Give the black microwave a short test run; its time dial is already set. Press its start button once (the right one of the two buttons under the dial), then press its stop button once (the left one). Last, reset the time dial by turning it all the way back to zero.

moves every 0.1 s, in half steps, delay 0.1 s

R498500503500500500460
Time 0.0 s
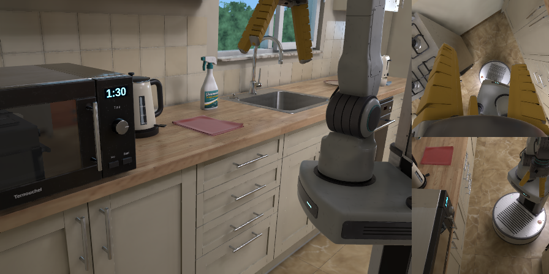C518 R526515410479596481447505585101e588470465

R486504515496510502460
R469512532492524504460
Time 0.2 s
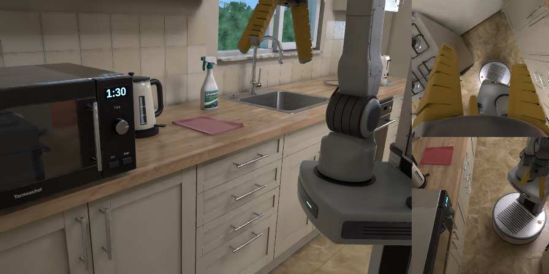C518 R526515410479596481447505585101e588470465

R454518545485538506500
R440522557479550512460
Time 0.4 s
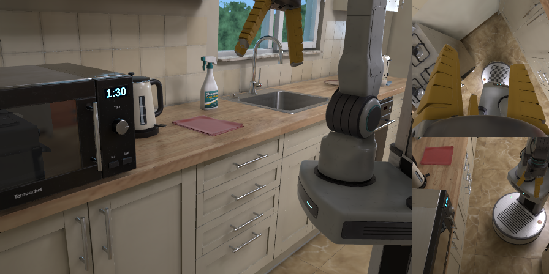C518 R522517414474595480458507590095e589470466

R436524562476554515460
R438524563474554515460
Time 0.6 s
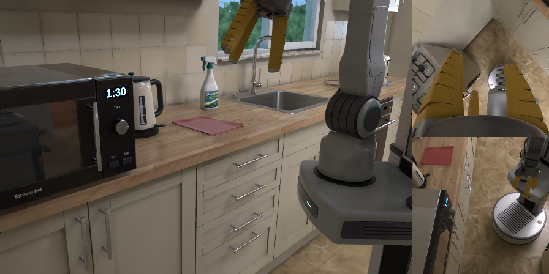C518 R516519420466591478476514596079e592470468

R439522562472554517460
R440522560470554517460
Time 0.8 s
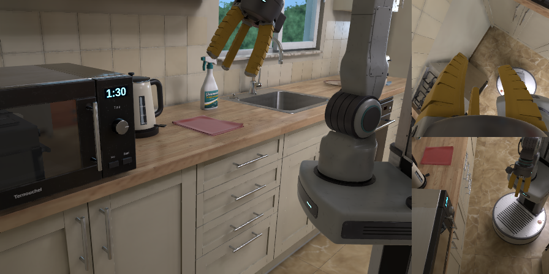C518 R512521424458588477490520597066e595470470

R440522560470554517460
R440522560467552518460
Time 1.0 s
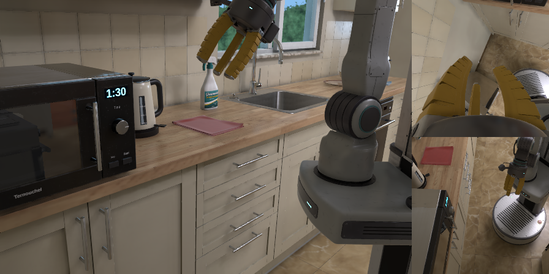C518 R504524431446581478512534593045e598470471

R439524562467552518460
R438524563467550518500
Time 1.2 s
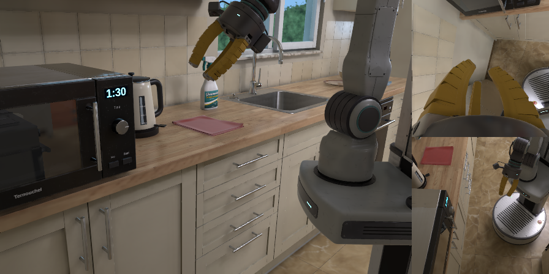C518 R498527437437575479527546584028e599470471

R435524566465550516500
R432526571462550517500
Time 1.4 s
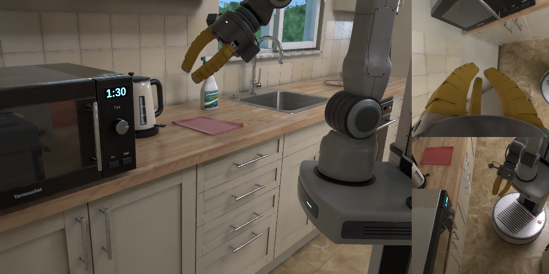C518 R493529442431570482536556575015e598470470

R425526576463550512500
R420528583464550508500
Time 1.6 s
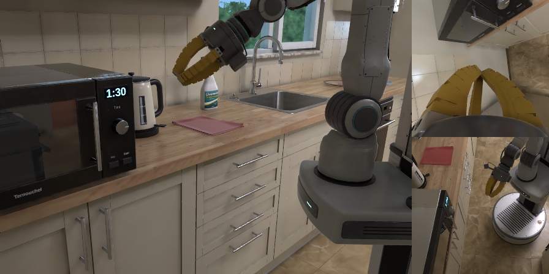C518 R486532449423563486545568559002e594470469

R417530588466548502500
R414528591470544500500
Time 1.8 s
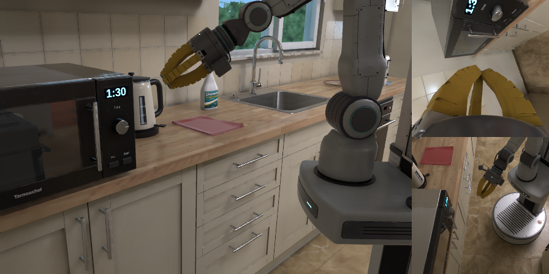C518 R476536459419559494553577535001e587470468

R421524586477536500500
R433520572486526502500
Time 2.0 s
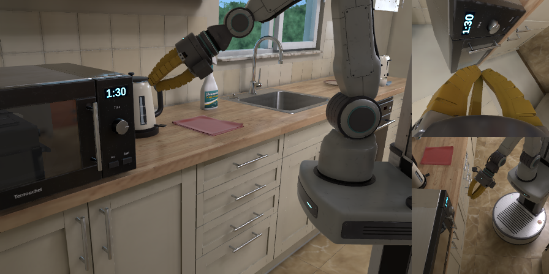C518 R469538466419559499557579522001e577471468

R451514556492516501500
R466508539497510500500
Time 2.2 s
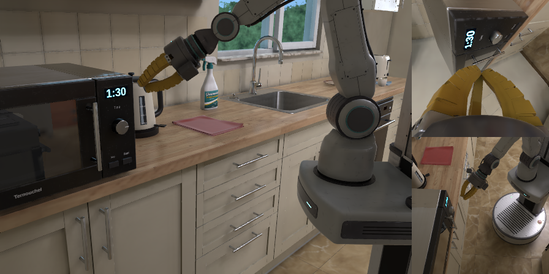C518 R461540475419558504558581510001e570473469

R482504524
hold
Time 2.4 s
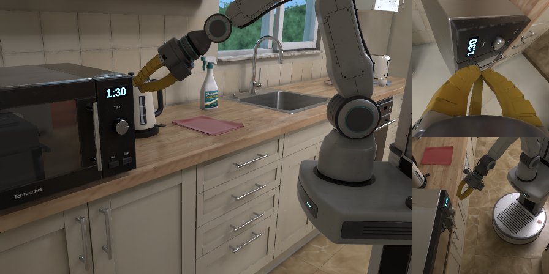C518 R458541478419558506559581508001e566474470

hold
hold
hold
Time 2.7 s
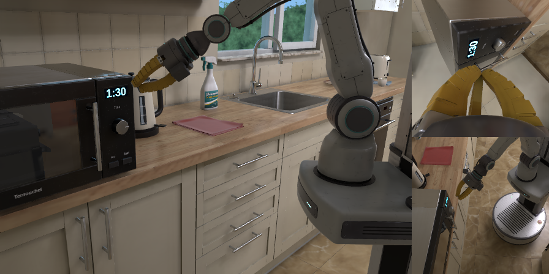C518 R458541479419558506559581508001e565474470

R498500503
R499500504
R499500504
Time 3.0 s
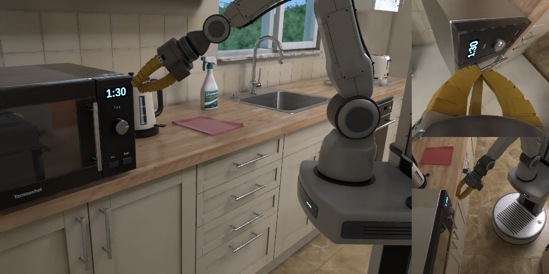C518 R457541479419558506558581508001e565474470

hold
hold
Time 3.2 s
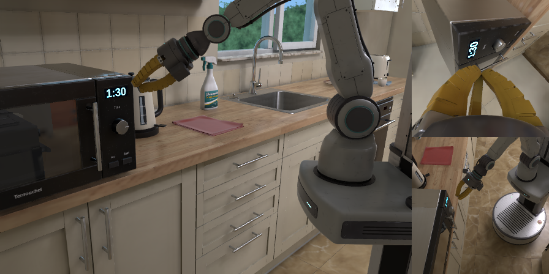C518 R457541479419558507558581508001e565474470

hold
R499504502
R499512502e500512500
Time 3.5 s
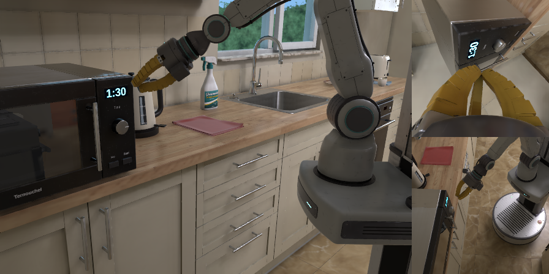C518 R457541479419558507558581508001e565474470

R499524502e502526501
R500534500e503536500
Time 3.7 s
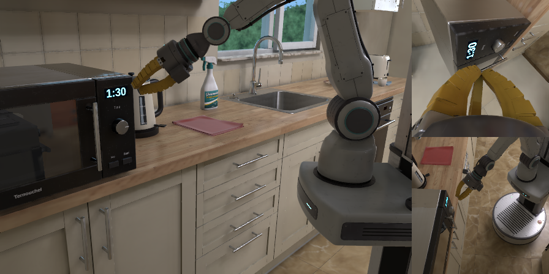C518 R457543479419558507559581508001e565475470

R500542500e500540500
R500552503e494542501
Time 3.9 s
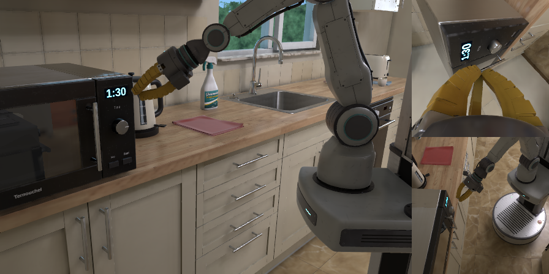C518 R457547479419558507559581508001e565479470

R500550503e497542500
R499544502e498542499
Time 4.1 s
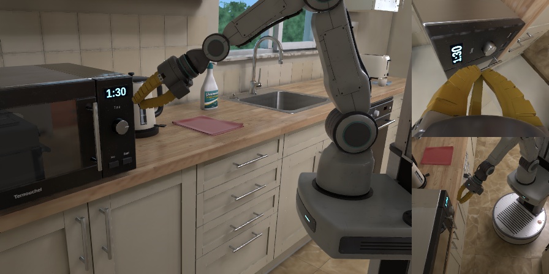C518 R457553479419558507559581508001e564484470

R499542502e500542500
R499542502e500542500
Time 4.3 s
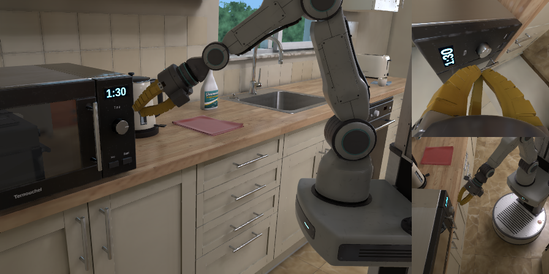C518 R457558479419558507558581508001e564488471

R500542503e500542500
R500538503e503540500
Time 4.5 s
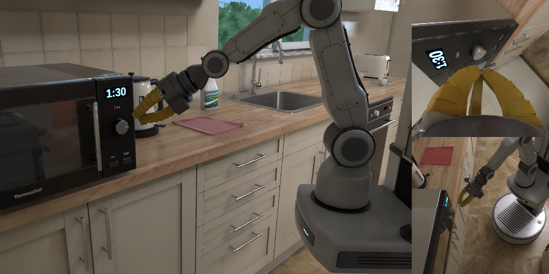C518 R457563479419558507558581508001e564493471

R499538502e503540500
R500540500e500540500
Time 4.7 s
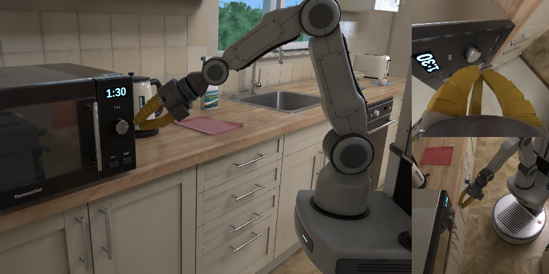C518 R457567479419558507558581508001e564498471

R500540500e500540500
R499540502e500540500
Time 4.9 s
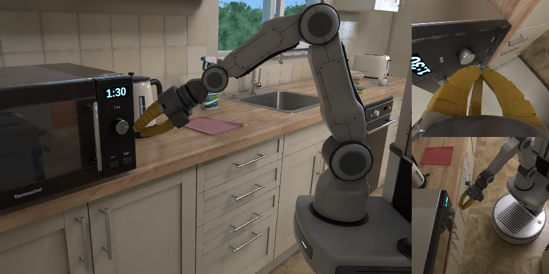C518 R457572479419558507559581508001e564502471

R499542502e500540500
R500540503e500540500
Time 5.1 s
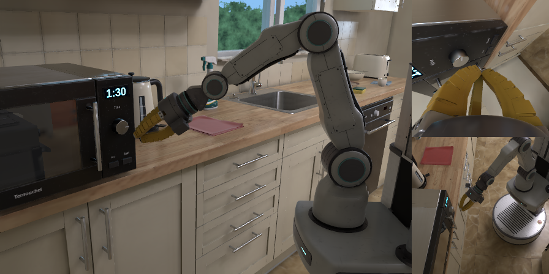C518 R457575479419558507558581508001e564506470

R500538503e502540501
R500536503e503540500
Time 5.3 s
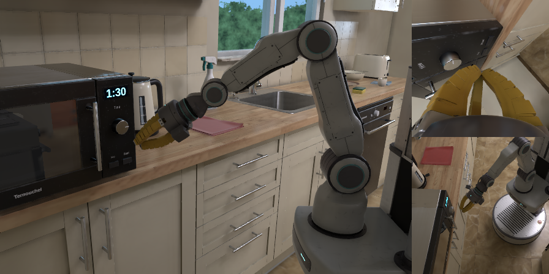C518 R457581479419558507559581508001e564511471

R500532500e506540499
R500520500e506530499
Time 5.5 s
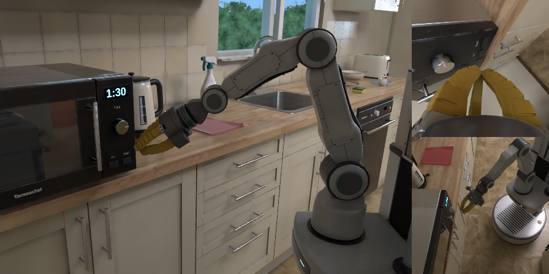C518 R457585479419558507559581508001e564515471

hold
hold
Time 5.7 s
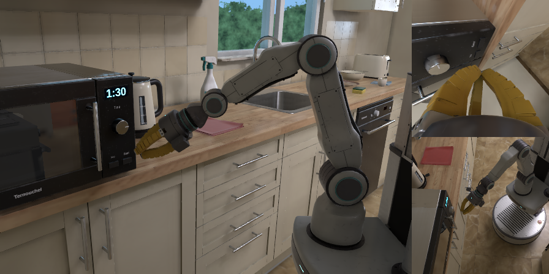C518 R457586479419558507558581508001e565519470

hold
hold
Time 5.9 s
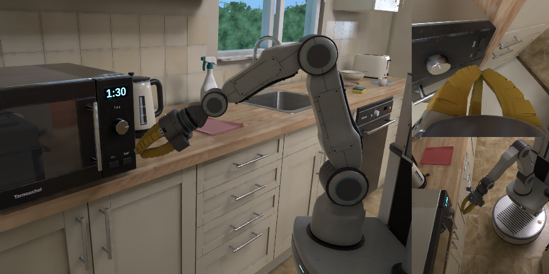C518 R457586479419558507558581508001e565519470

hold
R488524509500502500500
R477546518500504500500
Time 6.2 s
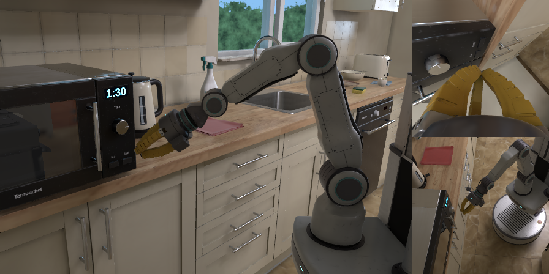C518 R457586479419558507558581508001e565519470

R472554521500504500500
R473548520499504502500
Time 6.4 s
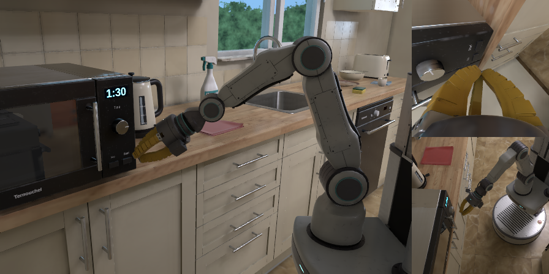C518 R456589480419558507559581507001e561521471

R476538519499504502500
R480526520500504500500
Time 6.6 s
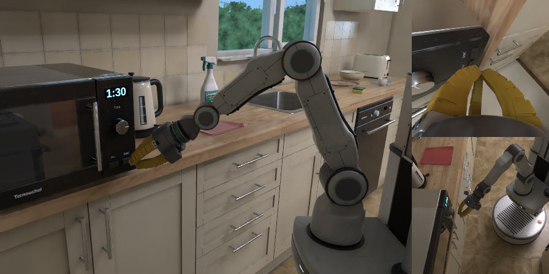C518 R452596483419558509559581506001e556523472

R483512520500504500500
R484504518
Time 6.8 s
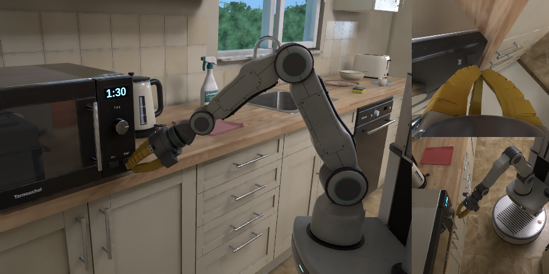C518 R450599484419558509558581505001e552525473

R485500516500502500500
R488500513500502500500
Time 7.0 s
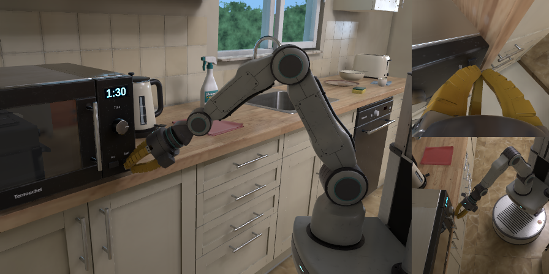C518 R448600487419558510559581504001e551526474

R491500508
hold
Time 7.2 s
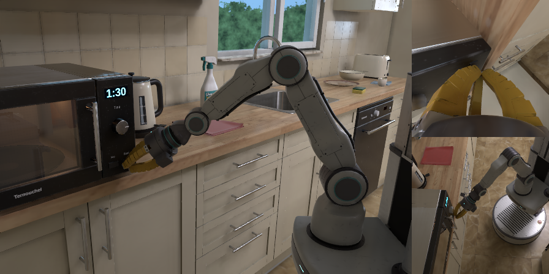C518 R447600488419558511559581504001e550526474

R502500497
R511498486499498502500
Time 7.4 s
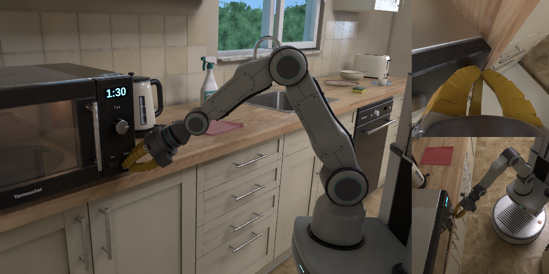C518 R447600488419558511559581504001e550526474

R504498468497496500500
R487500458496494499500
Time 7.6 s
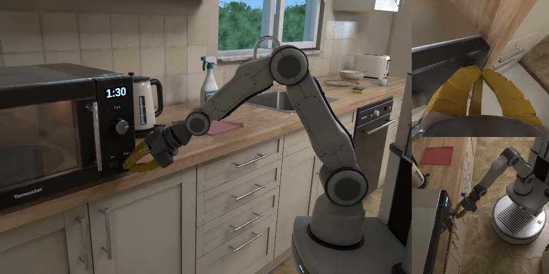C518 R448600487419558511558581504001e551526473

R470500460496496499500
R464500468494498501500
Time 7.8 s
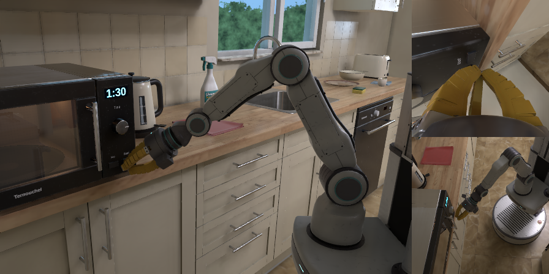C518 R447600482419558508558581504001e550526472

R476500482
hold
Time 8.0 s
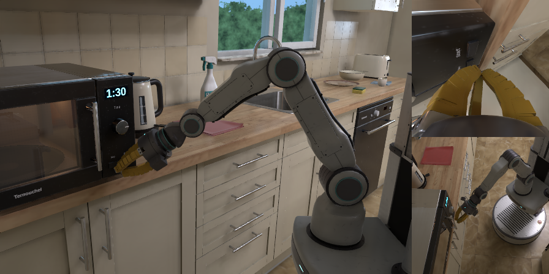C518 R443600479419558506558581503001e547527471

R501500498500500500500
hold
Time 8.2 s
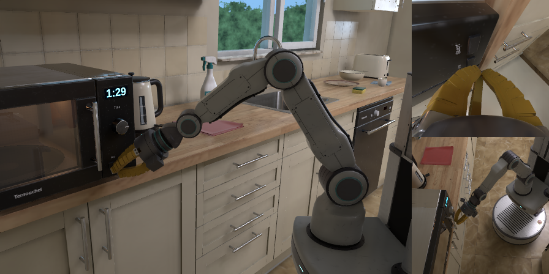C518 R441600478419558505558581502001e547528471

hold
hold
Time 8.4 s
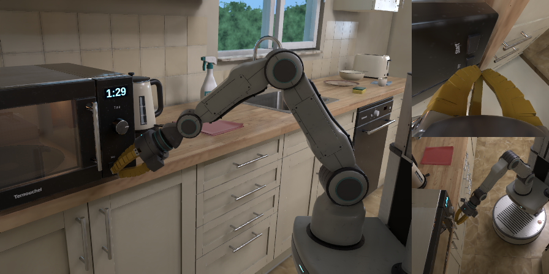C518 R442600478419558505558581502001e547528471

hold
hold
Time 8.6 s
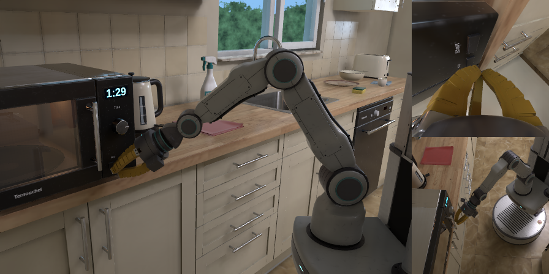C518 R442600478419558505558581502001e547528471

R492500507
R488500513500502500500
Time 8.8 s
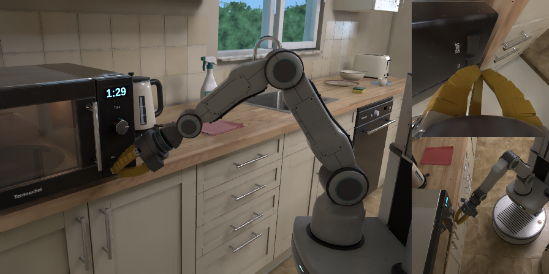C518 R442600478419558505558581503001e547528471

R485500516
R488498513500502500500
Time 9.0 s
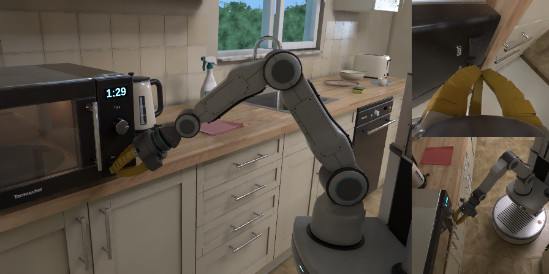C518 R440600479419558506558581502001e546528471

R491498508
hold
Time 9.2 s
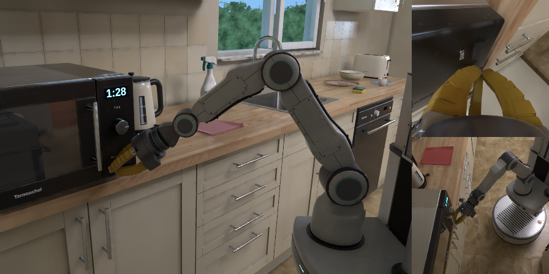C518 R439600480419558506558581502001e545529472

R502498497
R513498490500498500500
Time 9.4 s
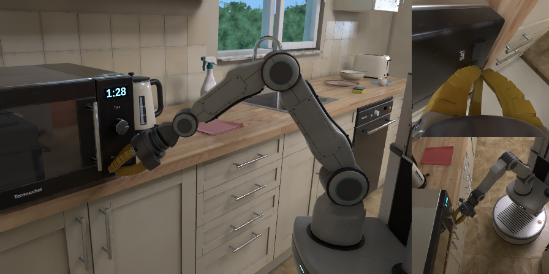C518 R439600480419558506559581502001e545529472

R519496482500496500500
R521494478500496500500
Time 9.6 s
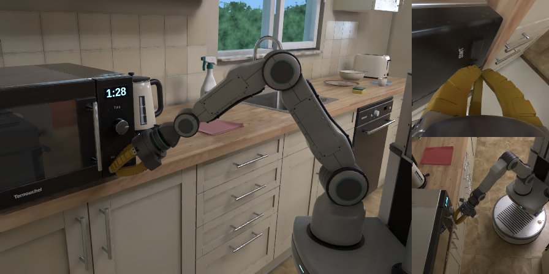C518 R440599479419558506558581502001e546528471

R515496486
hold
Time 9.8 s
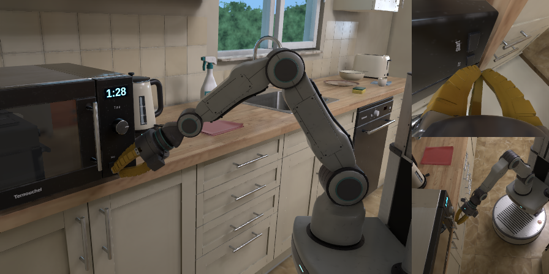C518 R442599477419558505558581503001e548527471

hold
hold
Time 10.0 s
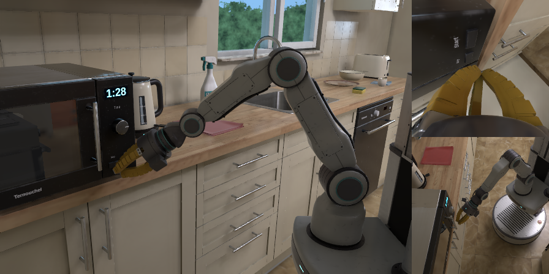C518 R444599476419558504558581503001e548527470

hold
hold
R500500500
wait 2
R508480496498500519540
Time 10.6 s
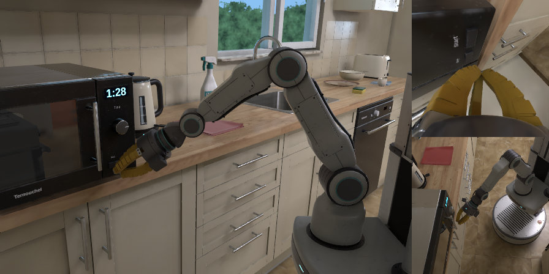C518 R443599476419558504558581503001e548527470

R516462492497500538540
R522452494497500550540
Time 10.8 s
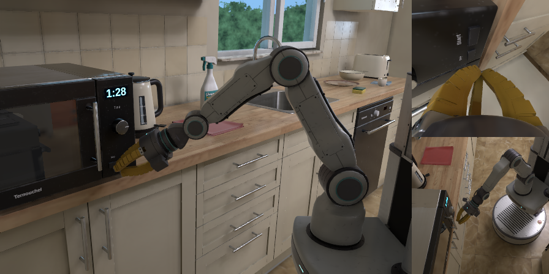C518 R444596475414550504550586503001e550526470

R521450498495502556540
R519452502494502561540
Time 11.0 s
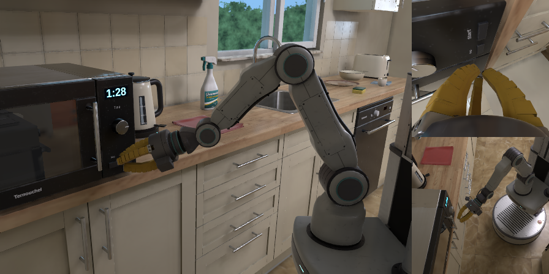C518 R447591474405532504532595502011e552525470

R515454506494502561540
R513454510494502561540
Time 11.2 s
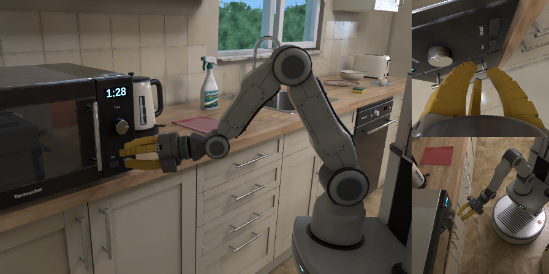C518 R449585474401510504510599500028e551525470

R512454511496502562535
R506456515496502562500
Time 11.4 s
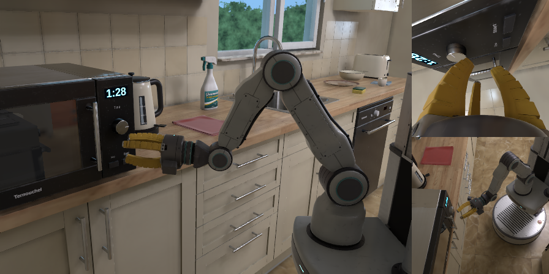C518 R450581475400494505493600499040e546529470

R502458517496500562500
R495464516498500553500
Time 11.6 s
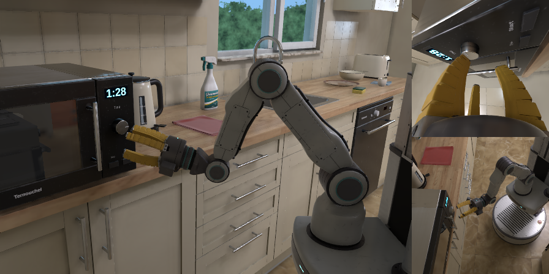C518 R451575477406466506466594497062e538534471

R488472516497500540500
R481482516499502524500
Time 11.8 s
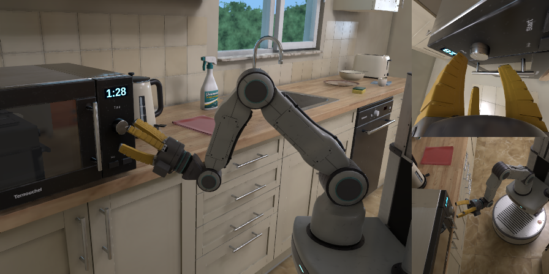C518 R451572478414450506449586497068e531540472

R475490516
R479492514
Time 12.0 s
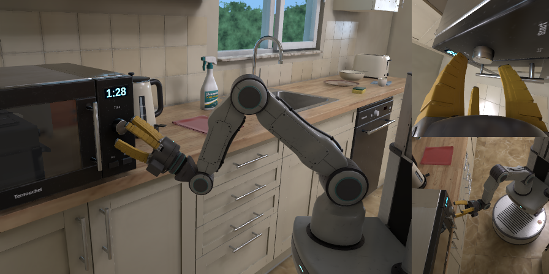C518 R449570479417444506444583497068e528544473

R484492511
R490496507
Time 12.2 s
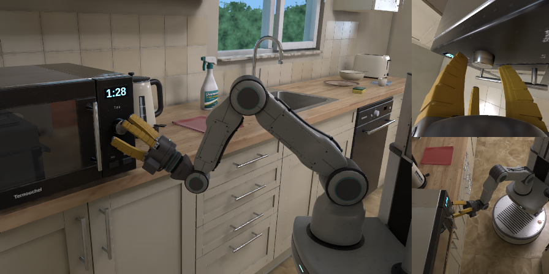C518 R446569481418443507443582497068e527545474

hold
R498500503500500500500
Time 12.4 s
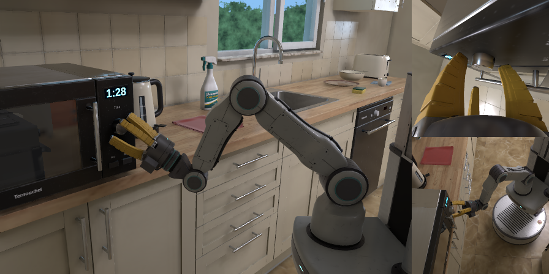C518 R445569481418443507443582497068e527545474

hold
hold
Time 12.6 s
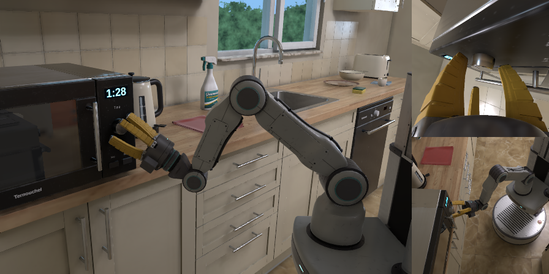C518 R445569481418443507443582497068e527545474

R502500501
R502500501501500498460
R500498503501500498460
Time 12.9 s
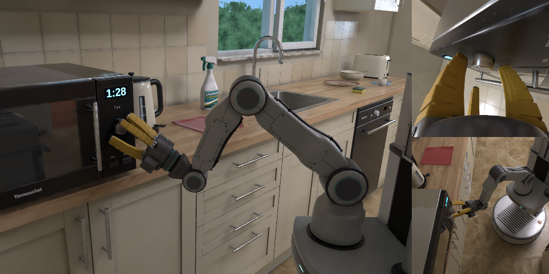C518 R445569482418444507443582498068e527545474

R499498504500500500460
hold
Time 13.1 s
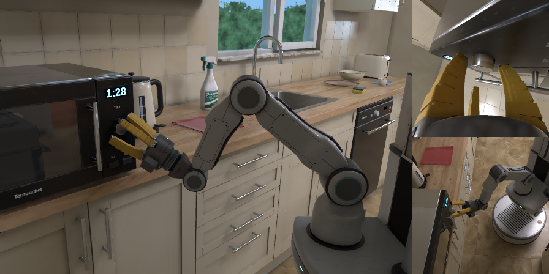C518 R445569482418444508444583498068e528545474

R498500503500500500500
R499500502500500500460
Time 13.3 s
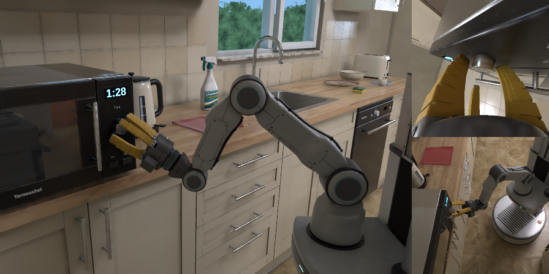C518 R445569482418444508443582498057e527545474

R500500503500500500460
R499502502500500500460
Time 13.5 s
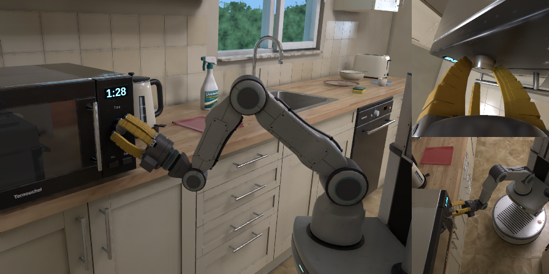C518 R445568482418444508443582498047e527545474

R499500502500500500490
R499500502501500498490
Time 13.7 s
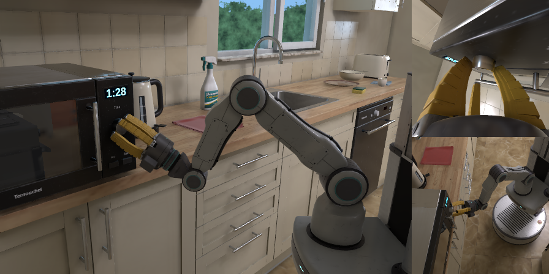C518 R445569482418443508443582498046e527545474

R499500502500500497490
R499500502503502492490
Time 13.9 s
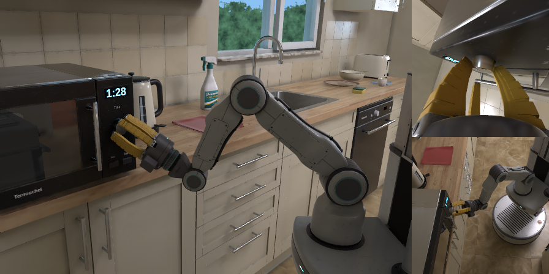C518 R445569482418444508444583498045e527545474

R497500500508506486500
R496502499512508477500
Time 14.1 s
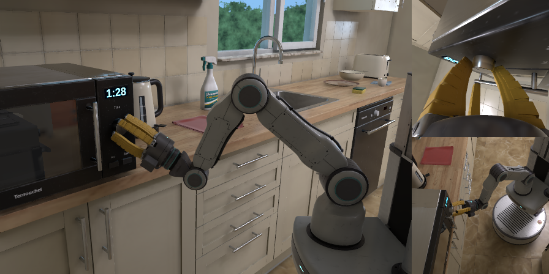C518 R445569482416447508447585500045e528544474

R494502501516510472500
R494502501520510470500
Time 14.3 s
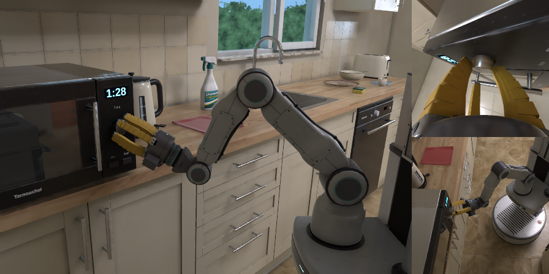C518 R444569482411455508455589507045e531540474

R494504501523510470500
R497504500524508471500
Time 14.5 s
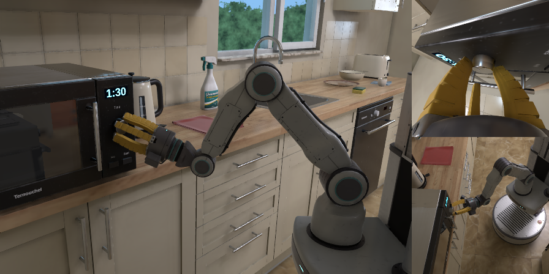C518 R444569482407465509467593515045e536536473

R496504502523508472500
R496504502525506474500
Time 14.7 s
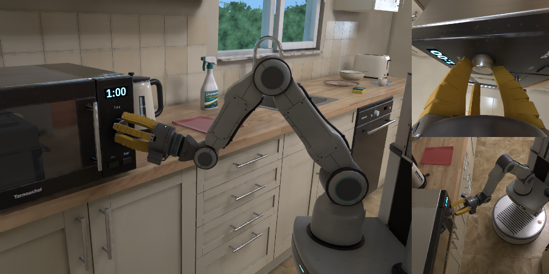C518 R444569482404473509475594523045e541532473

R496504502528506473500
R498504503528504473500
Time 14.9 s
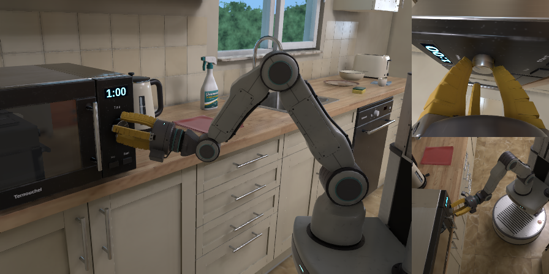C518 R443570482402484509488593534045e545529473

R498504503526502475500
R498504503526502475500
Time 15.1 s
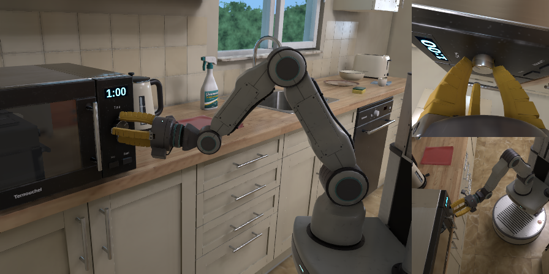C518 R443571482401492509496591542045e549527472

R498504503528500473500
R499504504528498473500
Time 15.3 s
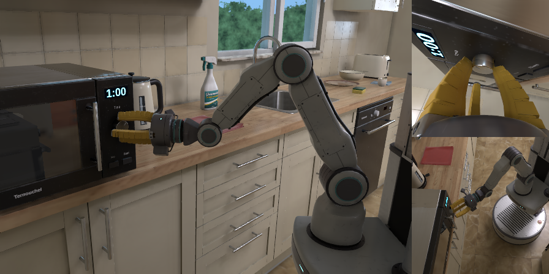C518 R443571482400503509508585553045e552525472

R499504504526498475500
R499504504526496475500
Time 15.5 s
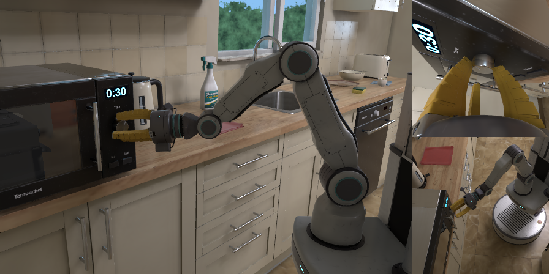C518 R443572482401513509516577561045e555523472

R499504504525494474500
R500504503525494474500
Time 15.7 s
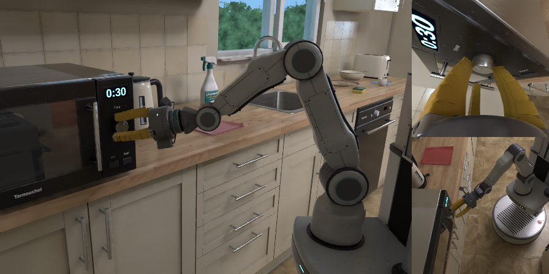C518 R444572482403522509522569569045e557522471

R500504503523492472500
R500504503522490471500
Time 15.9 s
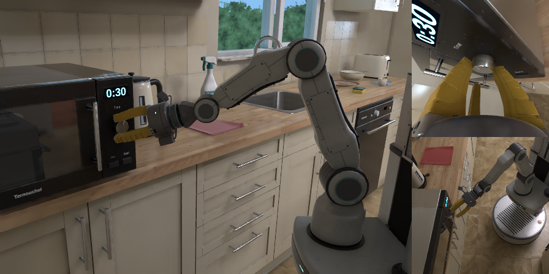C518 R444573482405530509526562574045e559521471

R499502504522490471500
R502502504520490470500
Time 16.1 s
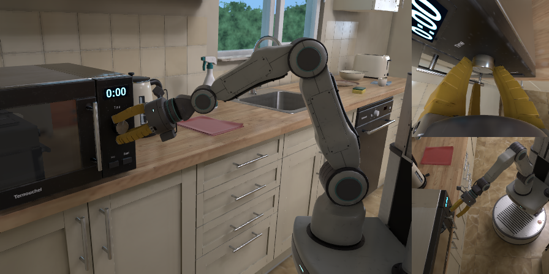C518 R444573482410542508531550581045e560521471

R502502504517488470500
R500502503515490474500
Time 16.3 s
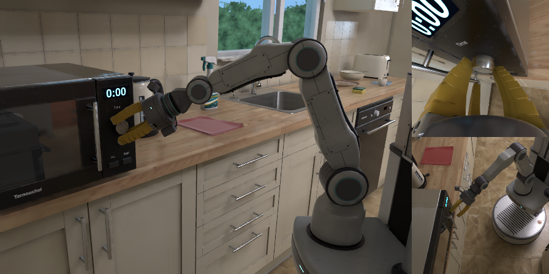C518 R445573482415552508533540585045e560521471

R501500506512490477500
hold
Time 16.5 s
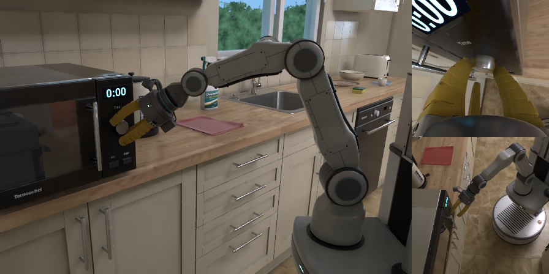C518 R445574482420560508533533588045e558522471

R498498506504498495500
hold
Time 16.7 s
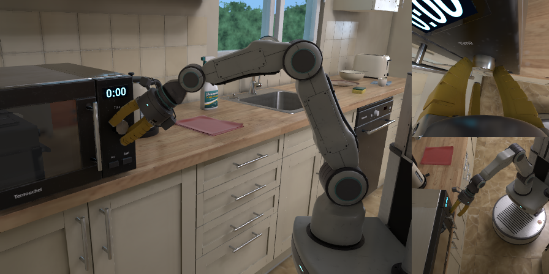C518 R445574482422563507533531589045e557522471

hold
R499498504502500501540
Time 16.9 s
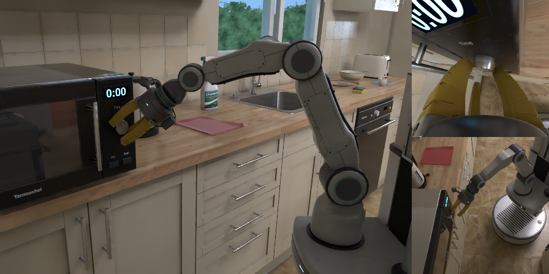C518 R445574482423563507533530589045e557522472

R499498504502500501540
R500498503502500501540
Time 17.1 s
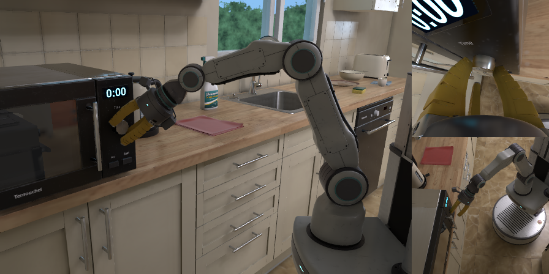C518 R445574482423563507533531589045e557522472

R500498503502500501540
R504500501501500498540
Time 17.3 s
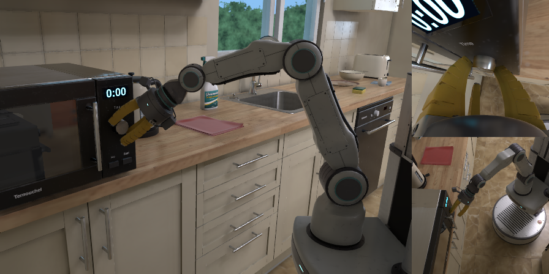C518 R445574482422562507533530589050e558522471

R506500499501500498540
R508498496500498500536
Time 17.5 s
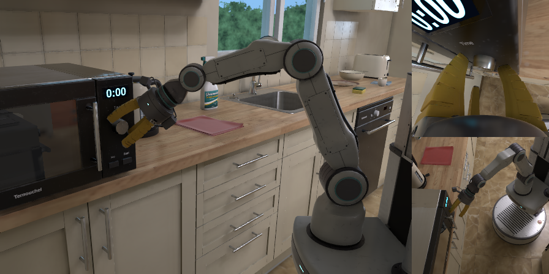C518 R446573482422563507533530590065e558522471

R514496491
R527492480500496500500
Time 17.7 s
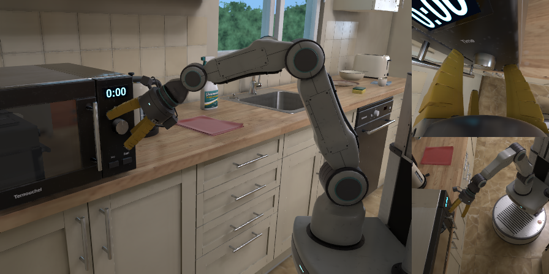C518 R447573481422562507532530590086e559522471

R543488470500494500500
R562476454499492504500
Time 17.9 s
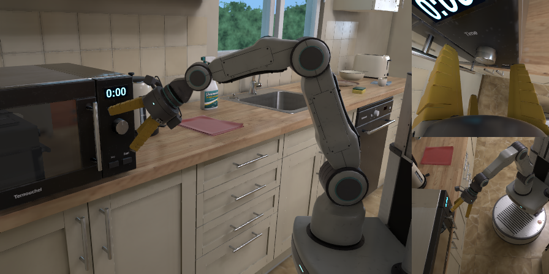C518 R450572478422562506531530590101e561520471

R572466444500488507500
R566466449500488507500
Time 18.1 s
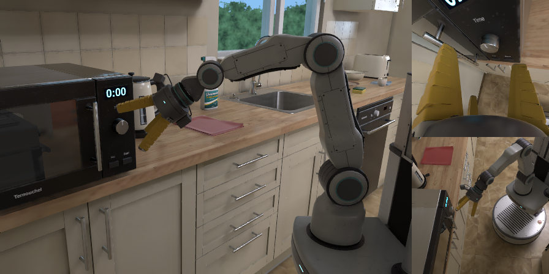C518 R458569473420560503527531591101e569518469

R549472462500490507500
R527486478
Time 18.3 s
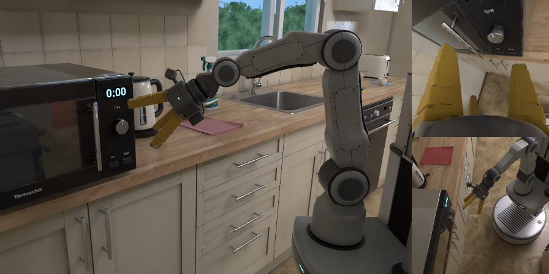C518 R464565468418558500522531592101e577516468

hold
hold
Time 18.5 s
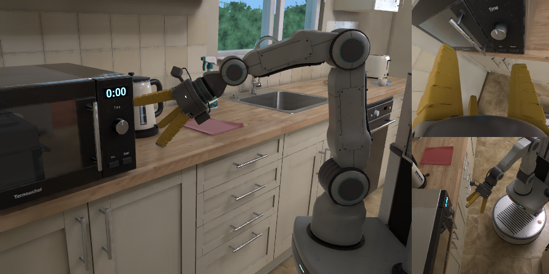C518 R467564466418557499520531593101e582515468

R497500500
hold
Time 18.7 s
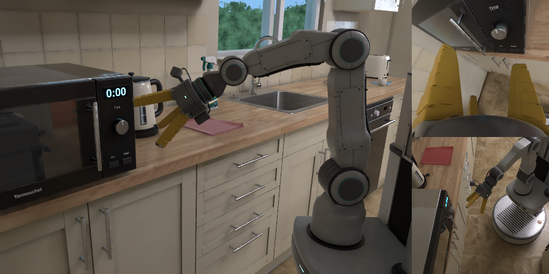C518 R466564466418557499520531593101e582515468

hold
hold
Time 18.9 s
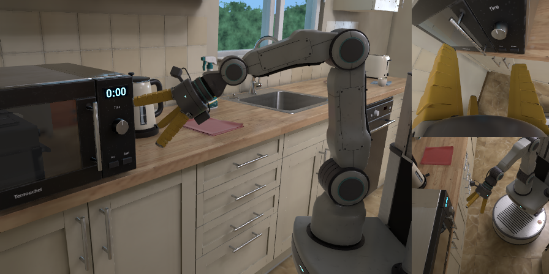C518 R466564466418557498520531593101e581515468

hold
hold
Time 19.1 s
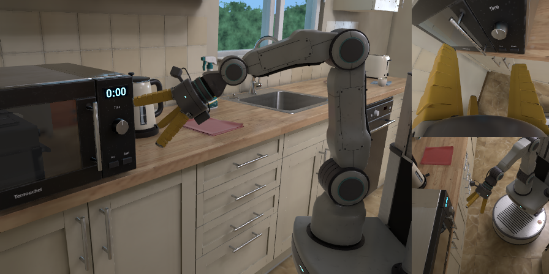C518 R466564466418557498520531593101e581515468

hold
hold
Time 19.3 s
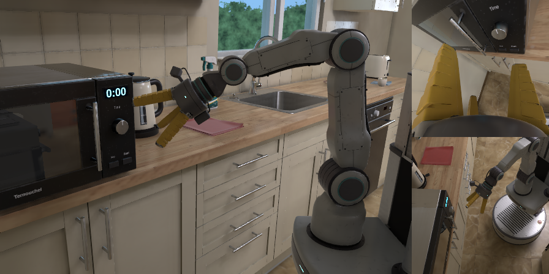C518 R466564466418557498520531593101e581515468

hold
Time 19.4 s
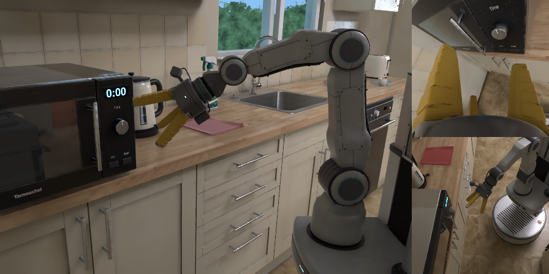C518 R466564466418557498520531593101e581515468

hold
hold
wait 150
done
